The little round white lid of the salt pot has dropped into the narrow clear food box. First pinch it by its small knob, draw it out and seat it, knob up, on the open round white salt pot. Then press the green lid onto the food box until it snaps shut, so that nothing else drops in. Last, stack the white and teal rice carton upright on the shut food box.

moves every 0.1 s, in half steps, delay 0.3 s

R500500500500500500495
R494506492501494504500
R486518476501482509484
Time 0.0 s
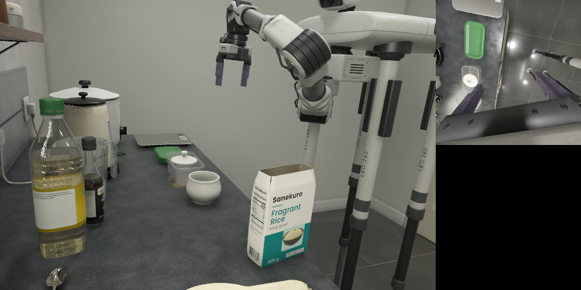C516 R514525523494600500573504568110e553496446

R476532454504468517500
R463542436506456523478
R458550425506448527500
R456554421508444529489
R456554418509442530500
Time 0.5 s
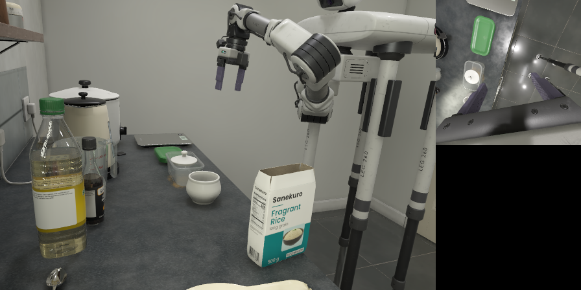C516 R509530516484599501558509581082e561501440

R455552417509442530489
R456552414506442530500
R456554414506442530490
R457554416506442530500
R459552419506444530494e532536490
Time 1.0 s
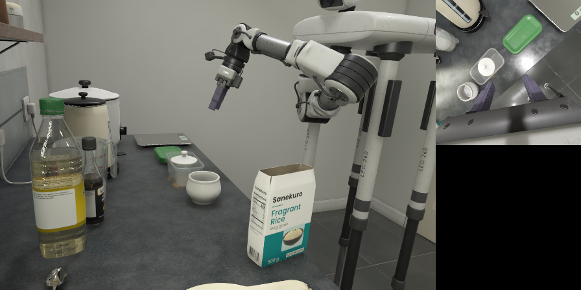C516 R497544495461592494509511599060e580510433

R466544429505452525500
R473534443504462519500
R482522464502474513500
R490510482
hold
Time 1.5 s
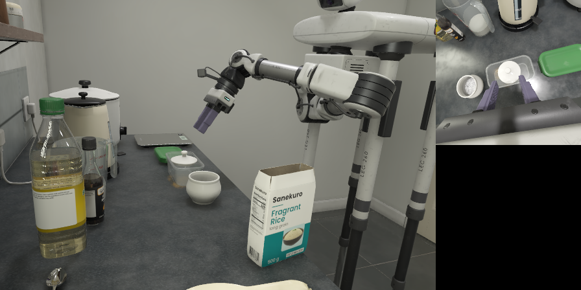C516 R488555477447582478464502593044e588518431

R499500498500500500500
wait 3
R494512502
R486528505
R478542507
R473548506
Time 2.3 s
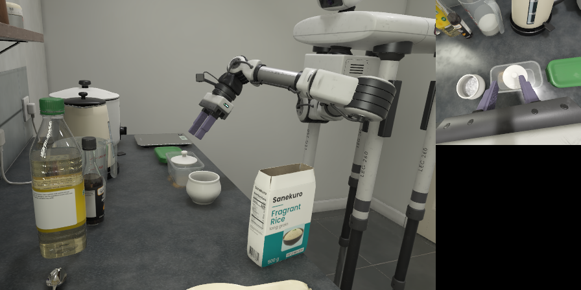C516 R486557474446581476459500591044e587519431

R474546501
R477540499
R482530495
R485522496
R492512496
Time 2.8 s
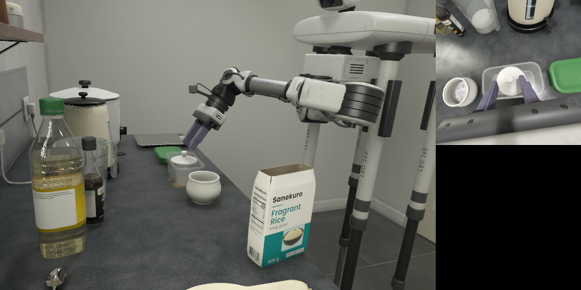C516 R481567475446581476459500591044e581524430

hold
R500500500
R500500500500500500471
hold
hold
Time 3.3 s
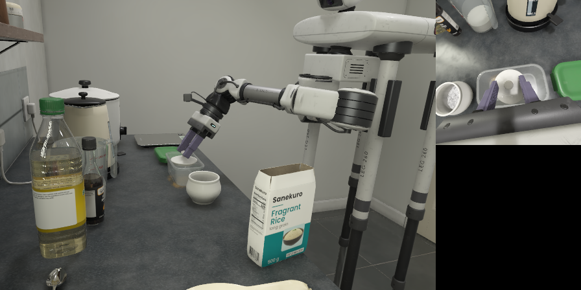C516 R478571475446581476459500591044e579525430

hold
hold
hold
hold
hold
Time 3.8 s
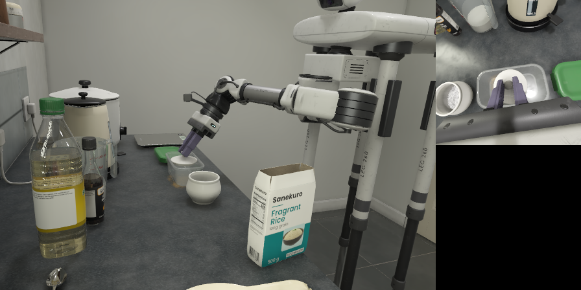C516 R478571475446581476459500591019e579525430

R500498500
hold
R500496500
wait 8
R500498500
hold
hold
hold
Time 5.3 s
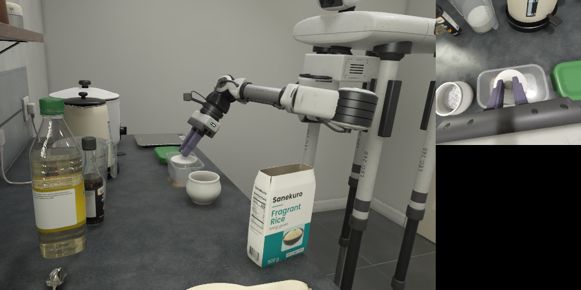C516 R478571474446581476459500591019e579525430

hold
hold
hold
R500498500
hold
hold
hold
hold
hold
R500498500
hold
hold
hold
hold
R501498502
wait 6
R500498500
hold
hold
hold
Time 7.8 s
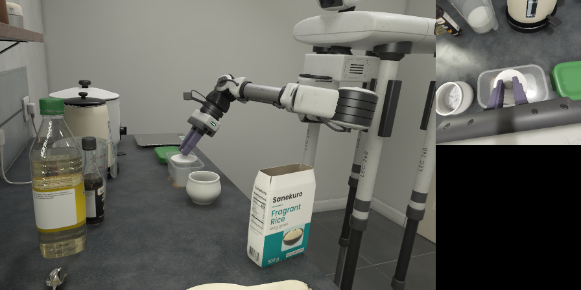C516 R478570475446581476459500591019e579525430

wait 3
R500476500
R503456493500498500500
R516452470506488501500
R528466442512478504500
R540482417518472505500
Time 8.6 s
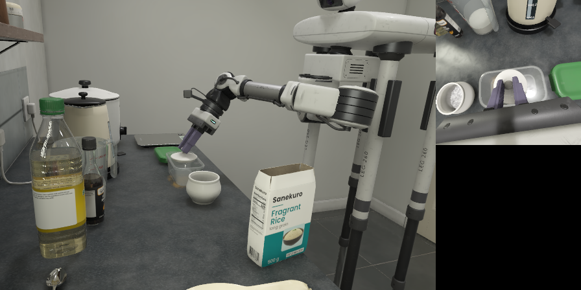C516 R479565474447581475458500591019e580523430

R544496405518468505500
R542502408518468505500
R536502422515472504500
R526502446509480503500
R516502470506490501500
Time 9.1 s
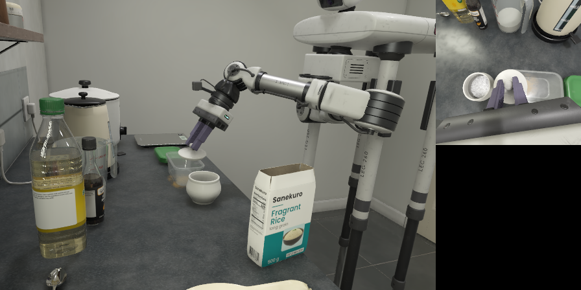C516 R487561455449582474439487578019e597527430

R507500488502496499500
R502500496500498500500
hold
R498500501
hold
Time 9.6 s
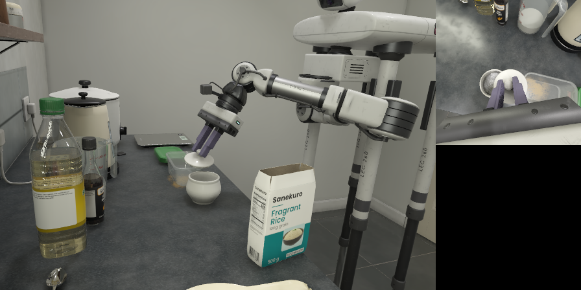C516 R491562447451583474432482571019e603529431

hold
hold
R503500491
R506504481
R513510469
R517516464
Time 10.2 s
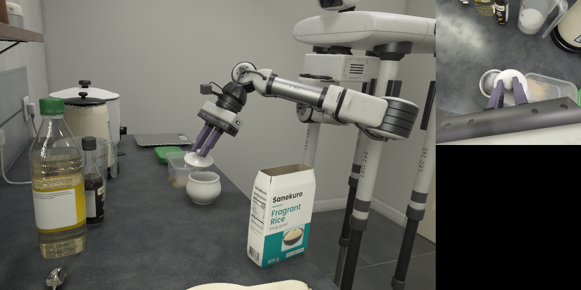C516 R491562446451583473432482571019e603530431

R516520467
R512518475499500498500
R509514482
R505506487
R503504491497500499500
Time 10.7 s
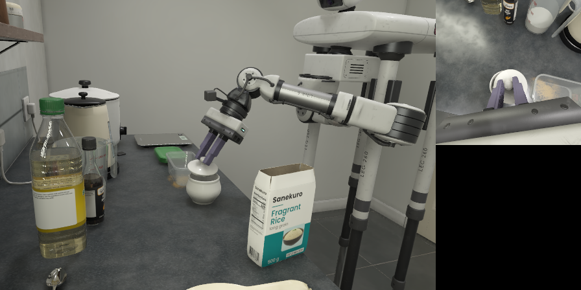C516 R494565439451583473432482571019e609533432

R503502493493500497500
R500506500485500493500
R499506506479500490500
R496510508476500490500
R496508508479500490500
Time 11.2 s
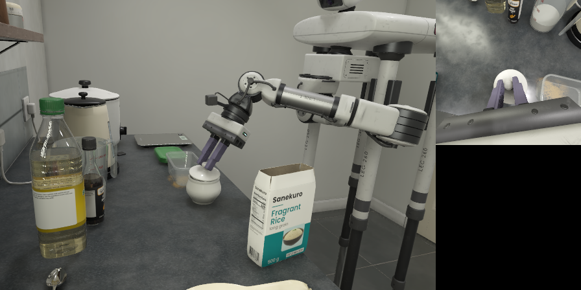C516 R495567437453583469431488572019e609532432

R497506507
R499502503496500498500
hold
hold
R500500500500500500527
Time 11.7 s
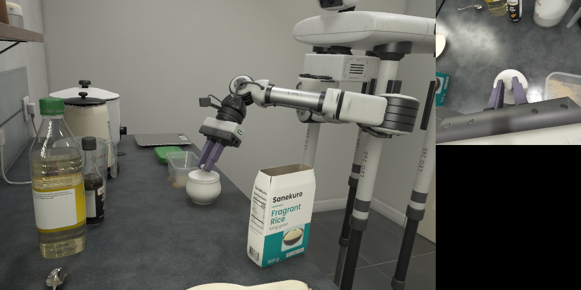C516 R494569438458580458431502572019e604527431

hold
hold
hold
hold
hold
R502488503
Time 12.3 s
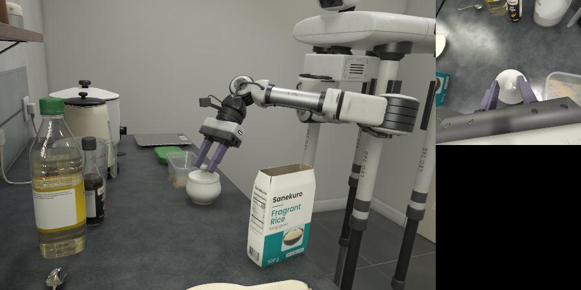C516 R494569438458580458431502572046e604527431

R506468508
R505452518500508500506
R500448532500520500500
R487460545500536500516
R475482556500550500500
R467500561502560499526
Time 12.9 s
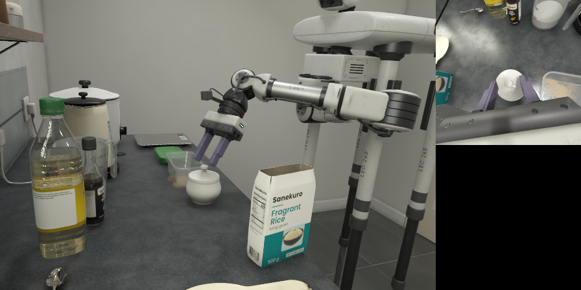C516 R495562441457580459434502575046e605524432

R465508563502564499500
R466510564502564499510
R468510566500564500500
R469510565503564501510
R469508565502564499500
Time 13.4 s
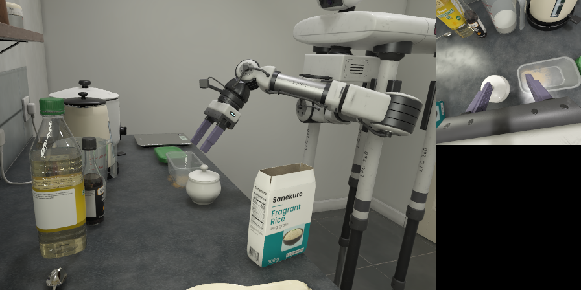C516 R489559455444581484475502597078e604529431

R471508564502564499511
R472510565500564500500
R474510564501564502507
R475510566500564500500
R475510566502564499500
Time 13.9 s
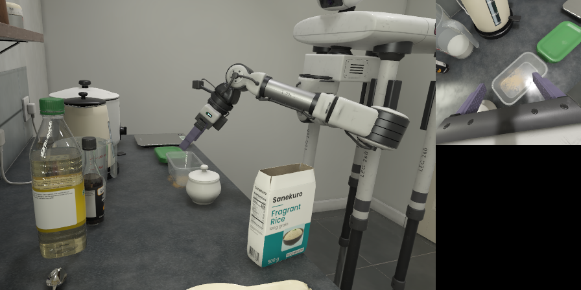C516 R481561472444581517530501595103e594538429

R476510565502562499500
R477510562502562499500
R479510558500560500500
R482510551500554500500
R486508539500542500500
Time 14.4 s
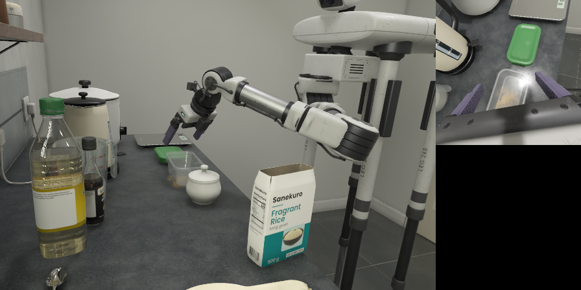C516 R475564488462581544576500565110e576544430

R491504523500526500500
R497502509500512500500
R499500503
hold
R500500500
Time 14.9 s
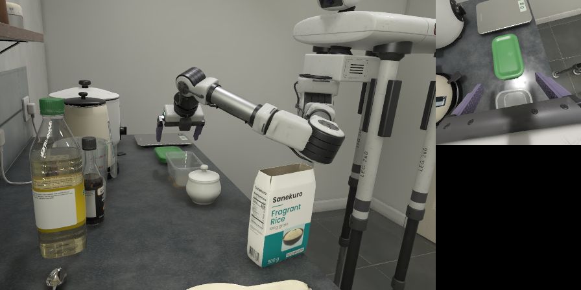C516 R471566498480581555594500533110e563546432

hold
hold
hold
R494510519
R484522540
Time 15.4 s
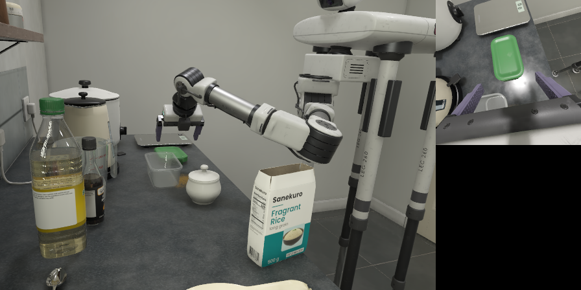C516 R471566498481581555594500533110e563546432

R476536567
R469546582
R470554584
R474560571
R481558550
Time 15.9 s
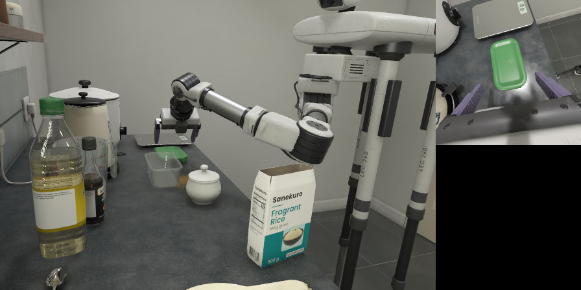C516 R467572510481581555594500533110e555548435

R488552532
R492542520
R496534515
R497520509
R499508503
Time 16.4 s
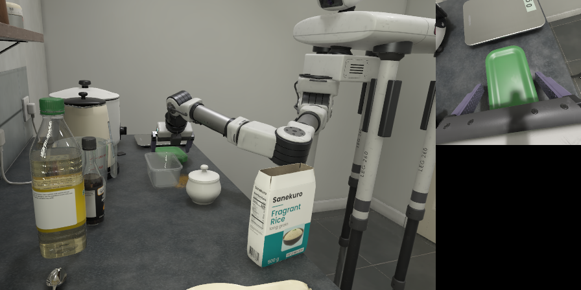C516 R463586522481581555594500533110e548553439

hold
R499500498500498500483
hold
R500500500
hold
hold
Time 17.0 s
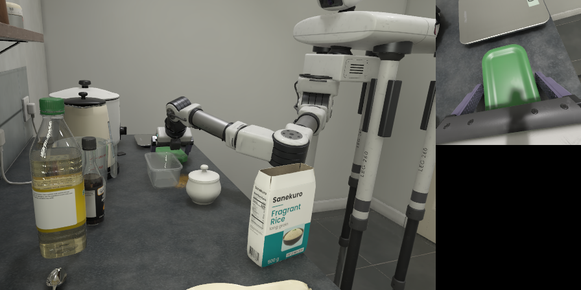C516 R462588523480581555594500534104e547554439

hold
R501480497
R500458493497500499500
R499430488493500497500
R500414483491500497500
R501410463491500497500
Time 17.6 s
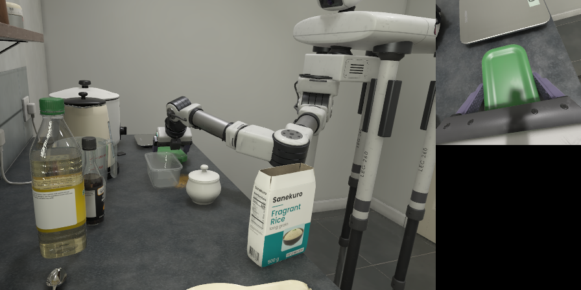C516 R462586523480581555594500534097e547552439

R503422440489500495500
R503448416489500495500
R501472400489500495500
R503488391491500497500
R502492390491500497500
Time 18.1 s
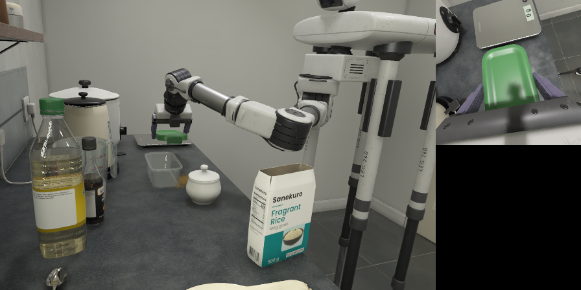C516 R463566514483586548594500534097e548538437

R502498394489500495500
R501502400489498495500
R502508418
R503510437494500499500
R501508466
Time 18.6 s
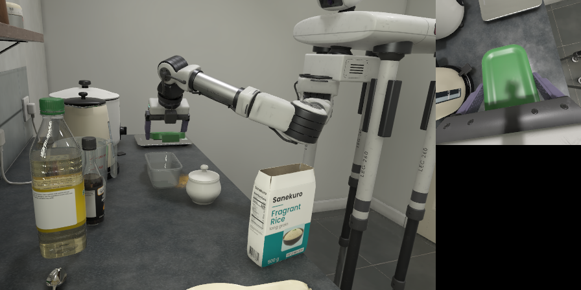C516 R463564487486590540594500534097e555534434

R500504486497500499500
hold
hold
hold
R498512497
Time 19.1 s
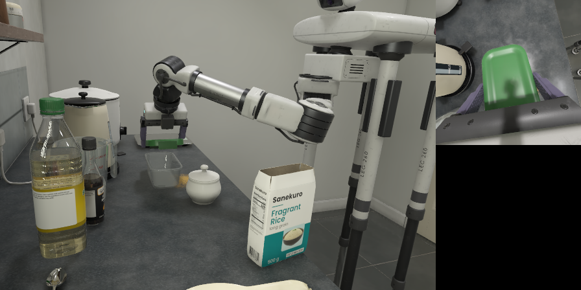C516 R463565476486592537594500534097e557534434

R498526494
R498530494
R501522497
R503510493
R505504489
R505502487
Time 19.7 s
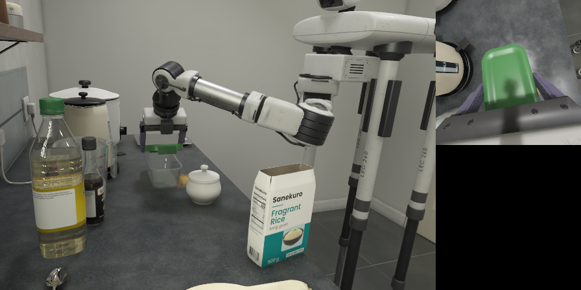C516 R463570475487592537594500534097e557537433

R505504487506500501500
R504508488512500504500
R503514491519500506500
R503518493523500509500
R503520493523500509500
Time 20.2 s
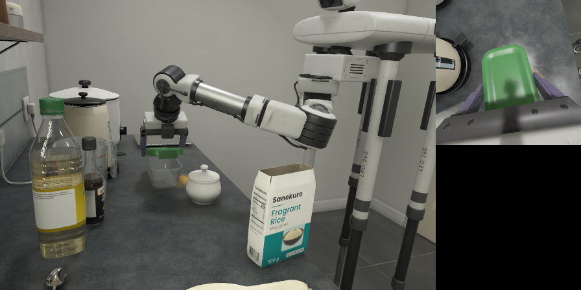C516 R464571472486591539594500534097e560540433

R503518493520500508500
R501514494517500508500
R501512497513500505500
R502510499508500502500
R502506499503500501500
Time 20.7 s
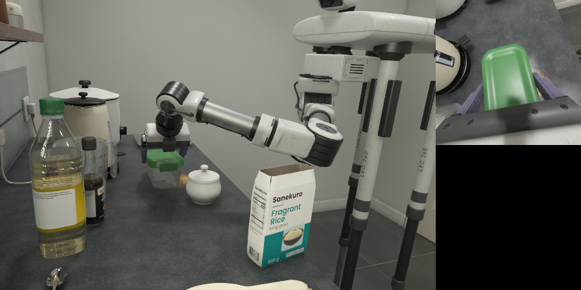C516 R464576470480580556594500534097e565551432

R502504499500500500500
hold
hold
R500504500500500500513
hold
hold
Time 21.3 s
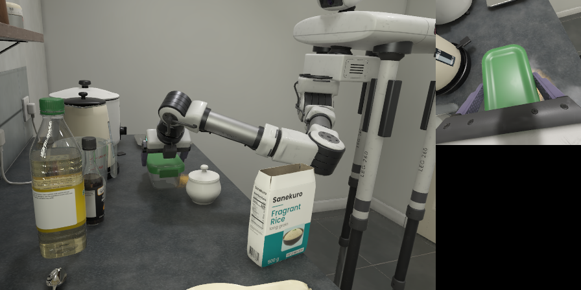C516 R464576470478577559594500534097e565553433

hold
hold
hold
R500490500
R498474501500502500500
R499464503
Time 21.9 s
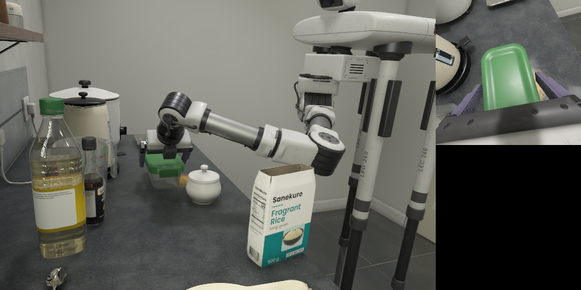C516 R464577470478577560594500534110e565553433

R498468504
R498478504
R498488501
hold
hold
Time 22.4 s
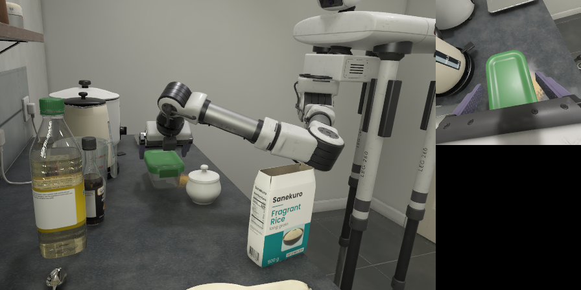C516 R464570470479577560594500533110e564550432

R500502500500500500460
hold
hold
hold
hold
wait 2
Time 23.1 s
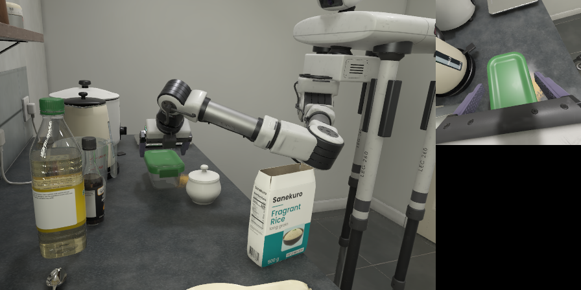C516 R464570470479577560594500533091e564550432

hold
R500502500
R500508500
R498514501
R499514503
R498516504
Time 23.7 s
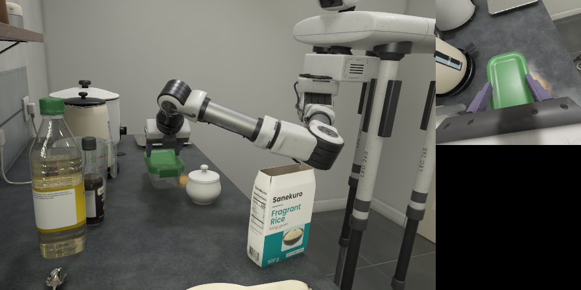C516 R464571470479577560594500533070e564550432

R498520504
R497524507
R497528507
hold
R497528507
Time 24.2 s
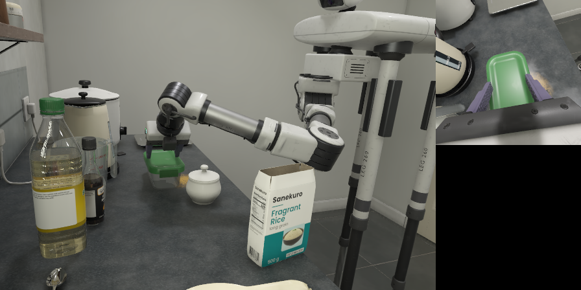C516 R464571471478577560594500534070e564551432

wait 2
R498506504
R501482502
R510448490499494498500
R526420475498486501500
R549430452498470501500
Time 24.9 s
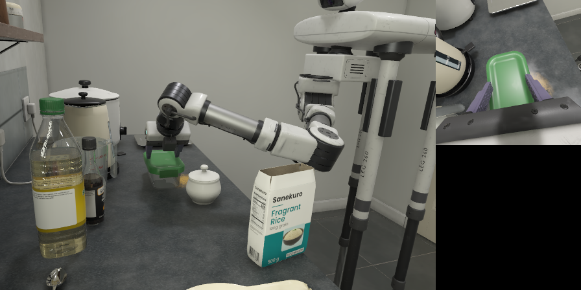C516 R464571471479577560594500533070e564550432

R568456436500456500500
R578472427500448500500
R582474425501448502500
R582476425501448502500
R582476425500448500508
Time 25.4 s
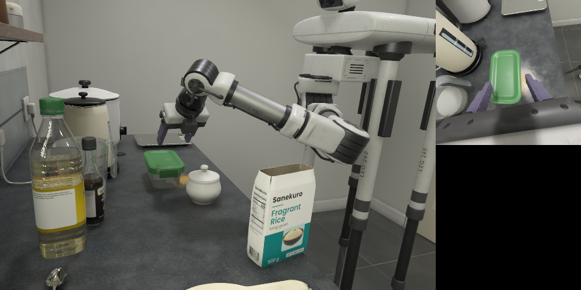C516 R477557458463578551581500559070e583544429

R582476425500450500500
R582476425500450500500
R583476423502450499500
R586476424500448500500
R586476424500448500500
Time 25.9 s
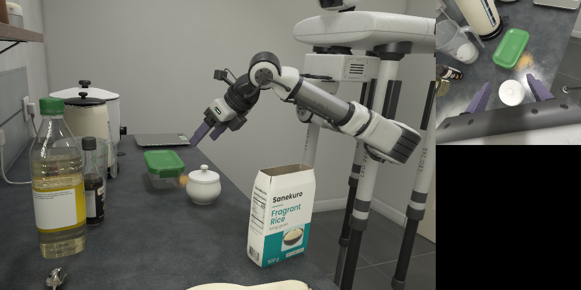C516 R497550439443577529547501588078e612543433

R586476424500448500500
R586476424500448500500
R588478423500448500500
R589476422500450500500
R587478421500450500500
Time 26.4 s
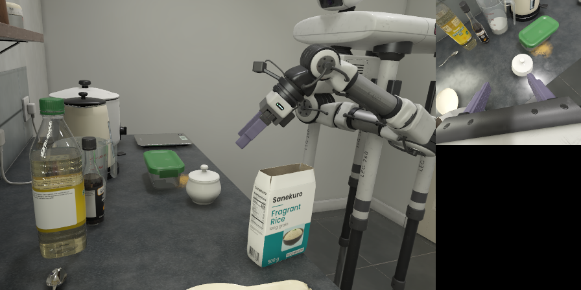C516 R519544420436577501503500600078e634540443

R577486418500448500500
R562498417500450500500e517500515
R538508428500460500500e500510500
R517514447500472500500e494508495
R504512473e495496496
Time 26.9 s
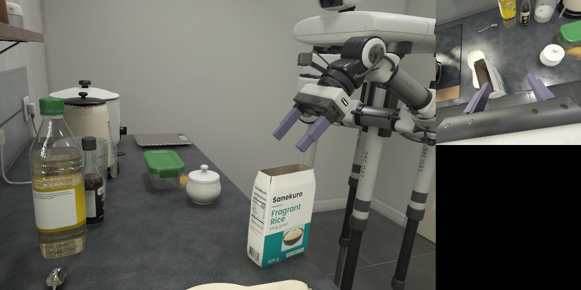C516 R539540399441576474459500591078e645536452

R500504490e500496500
R501502497500498500500e500498500
hold
R498500501
hold
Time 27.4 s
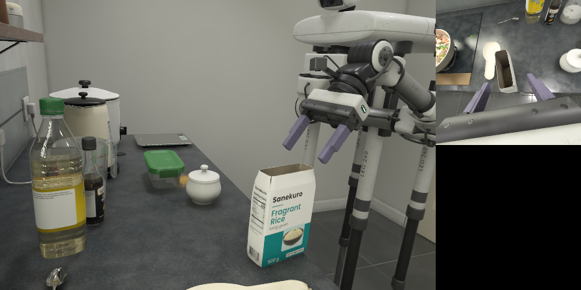C516 R541542392445576467448500585078e645536451

hold
hold
R493516493
R485534486499502498500
R477554477
R472560473500502500484
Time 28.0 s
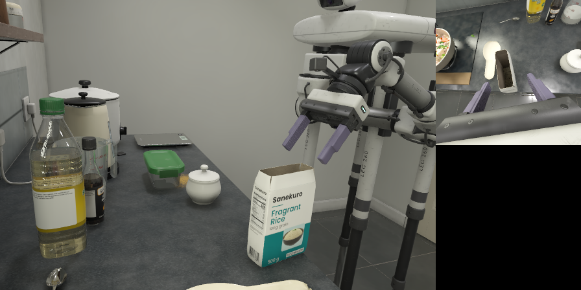C516 R540544391445577467448500585078e645537451

R470558474
R473550478
R476538483
R481528486
R488516493
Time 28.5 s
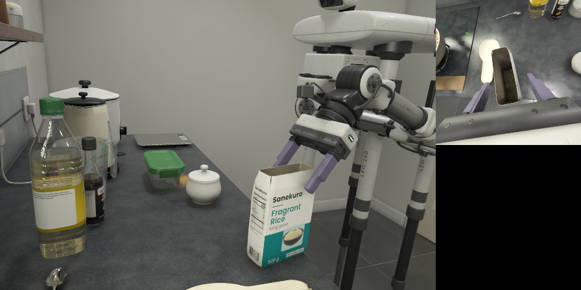C516 R534556385445577467449500586078e640543447

hold
hold
R500498500500500500484
hold
R500500500
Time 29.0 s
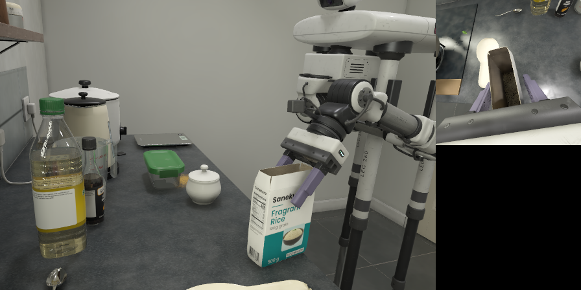C516 R531560384445577467449500586062e638545446

hold
hold
hold
R497478502
R495454506
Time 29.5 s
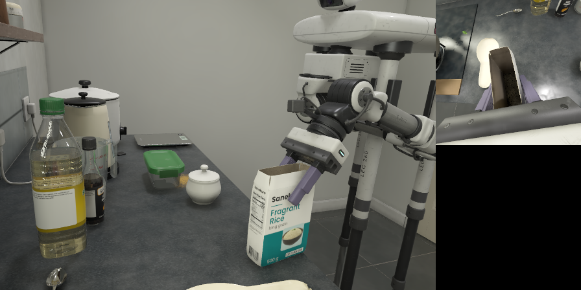C516 R531560384445577467449500586047e638545446

R492420510
R490402514
R480392521
R472398529498504501500
R457422547498522501500
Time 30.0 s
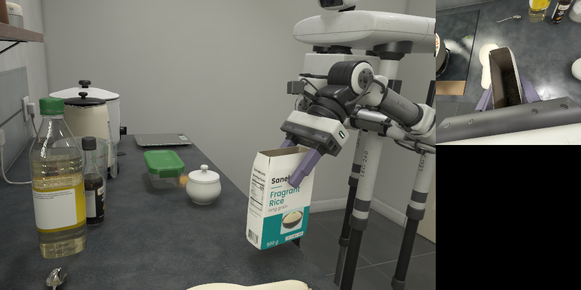C516 R529544386445577467449500586047e636537444

R446450563498540501500
R432476578500550500500
R426492587500554500500
R422498592500556500500
R424500594500554500500
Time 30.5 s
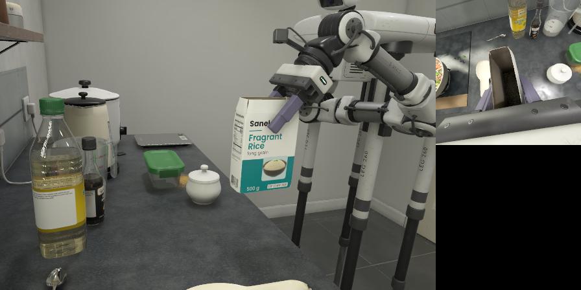C516 R516530401438577483474500597047e628528440

R424500594501554502500
R426500594501554502500
R427500591500554500500
R427498591500554500500
R430498592500554500500
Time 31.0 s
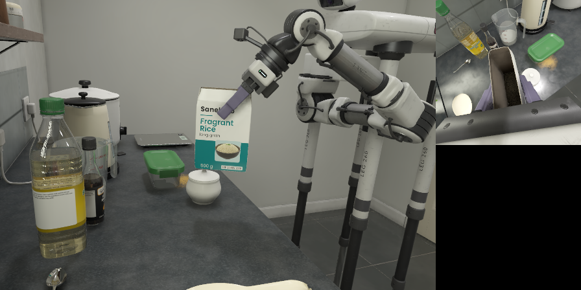C516 R499530422437577512518500598047e613531433

R430498592500554500500
R431498591500554500500
R431500591501554502500
R433502590501554502500
R435508586498552501500
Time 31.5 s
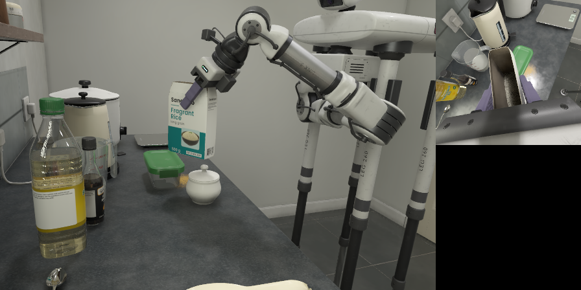C516 R482530446450577539561500579047e589531429

R443522576498550501500
R454538563500546500500
R469540543502534499500
R481530525500522500500
R492514510
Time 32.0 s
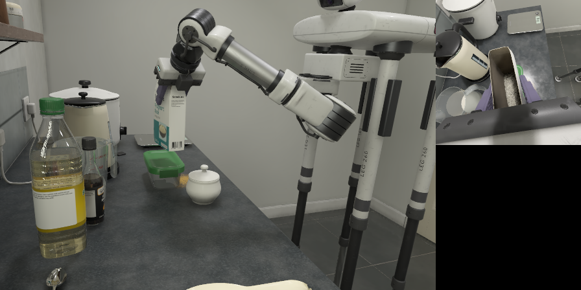C516 R467534466472577557590500544047e563533432

R498504504
R502500499500500500500
R502498499
hold
hold
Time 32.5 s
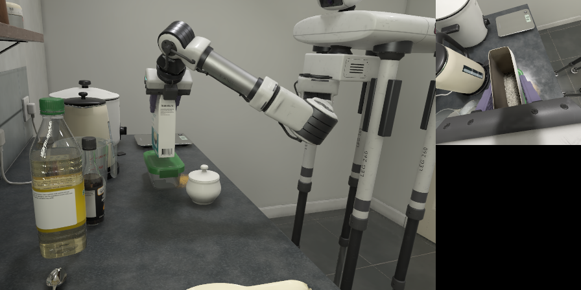C516 R464538470478577560594500534047e558535433

hold
hold
hold
hold
hold
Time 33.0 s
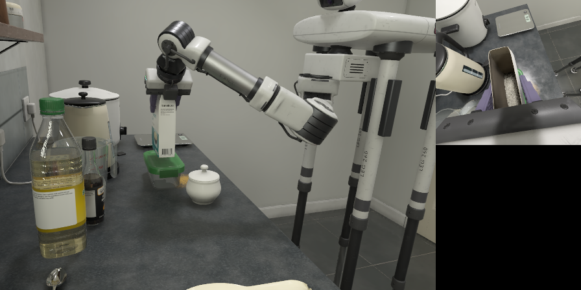C516 R464538470478577560594500534047e558534433

hold
R500512500
R500524500
R500528500
R500520500
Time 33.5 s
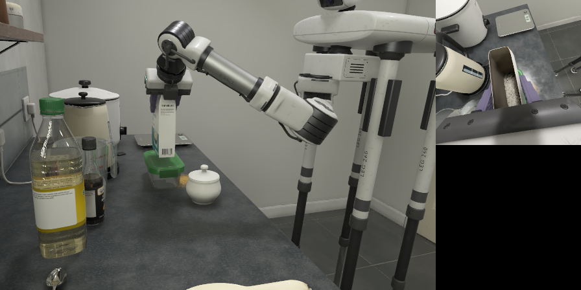C516 R464539470478577560594500534047e558535433

R500514500
R500510500
R501506502
hold
hold
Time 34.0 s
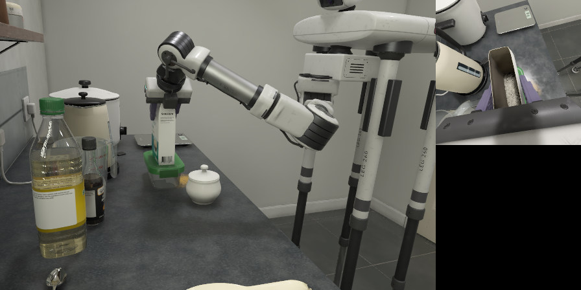C516 R464544470478577560594500534047e559538433

R500502500
hold
R500504500500500500530
hold
hold
hold
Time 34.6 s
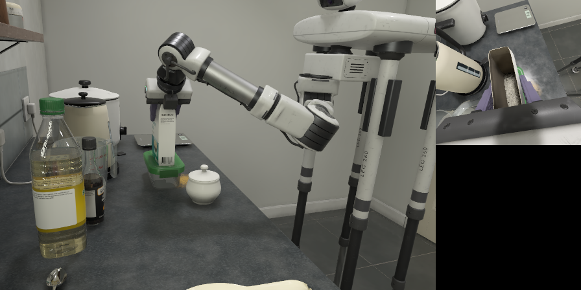C516 R464544470478577560594500534047e559538433

hold
hold
R502490496
R505474487
R509450474
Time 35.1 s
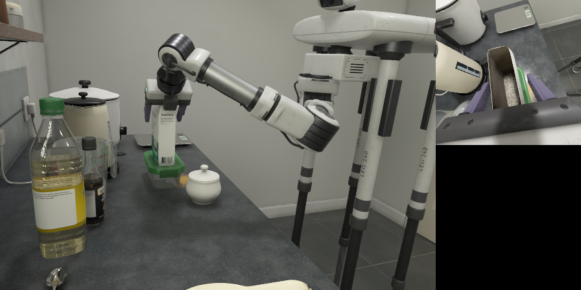C516 R464545470478577560594500534077e559539433

R514428464
R515416458
R515414458
R512428465
R511448473e497460507
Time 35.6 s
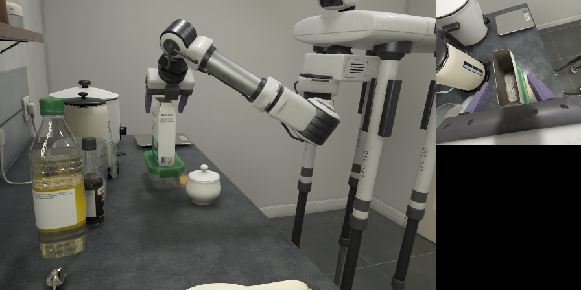C516 R466534464478577560594500534077e559530433

R506470484e501470504
Re504482502
hold
hold
hold
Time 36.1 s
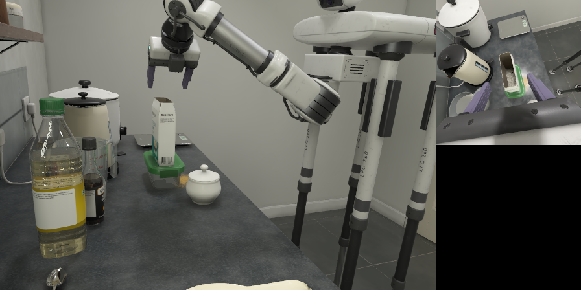C516 R469520457478577560594500534077e558521435

hold
hold
hold
hold
hold
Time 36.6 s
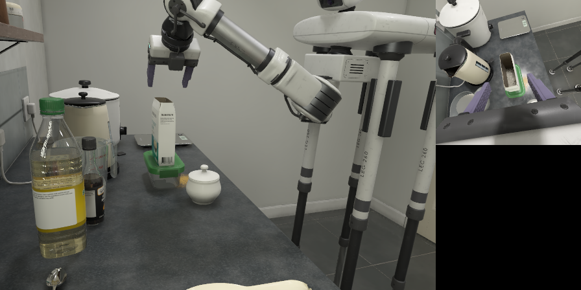C516 R469520457478577560594500534077e559521435

hold
hold
hold
hold
hold
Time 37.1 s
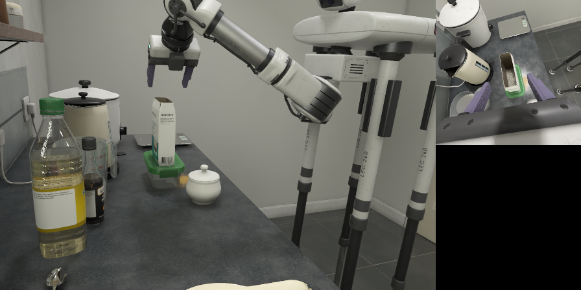C516 R469520457478577560594500534077e559521435

done
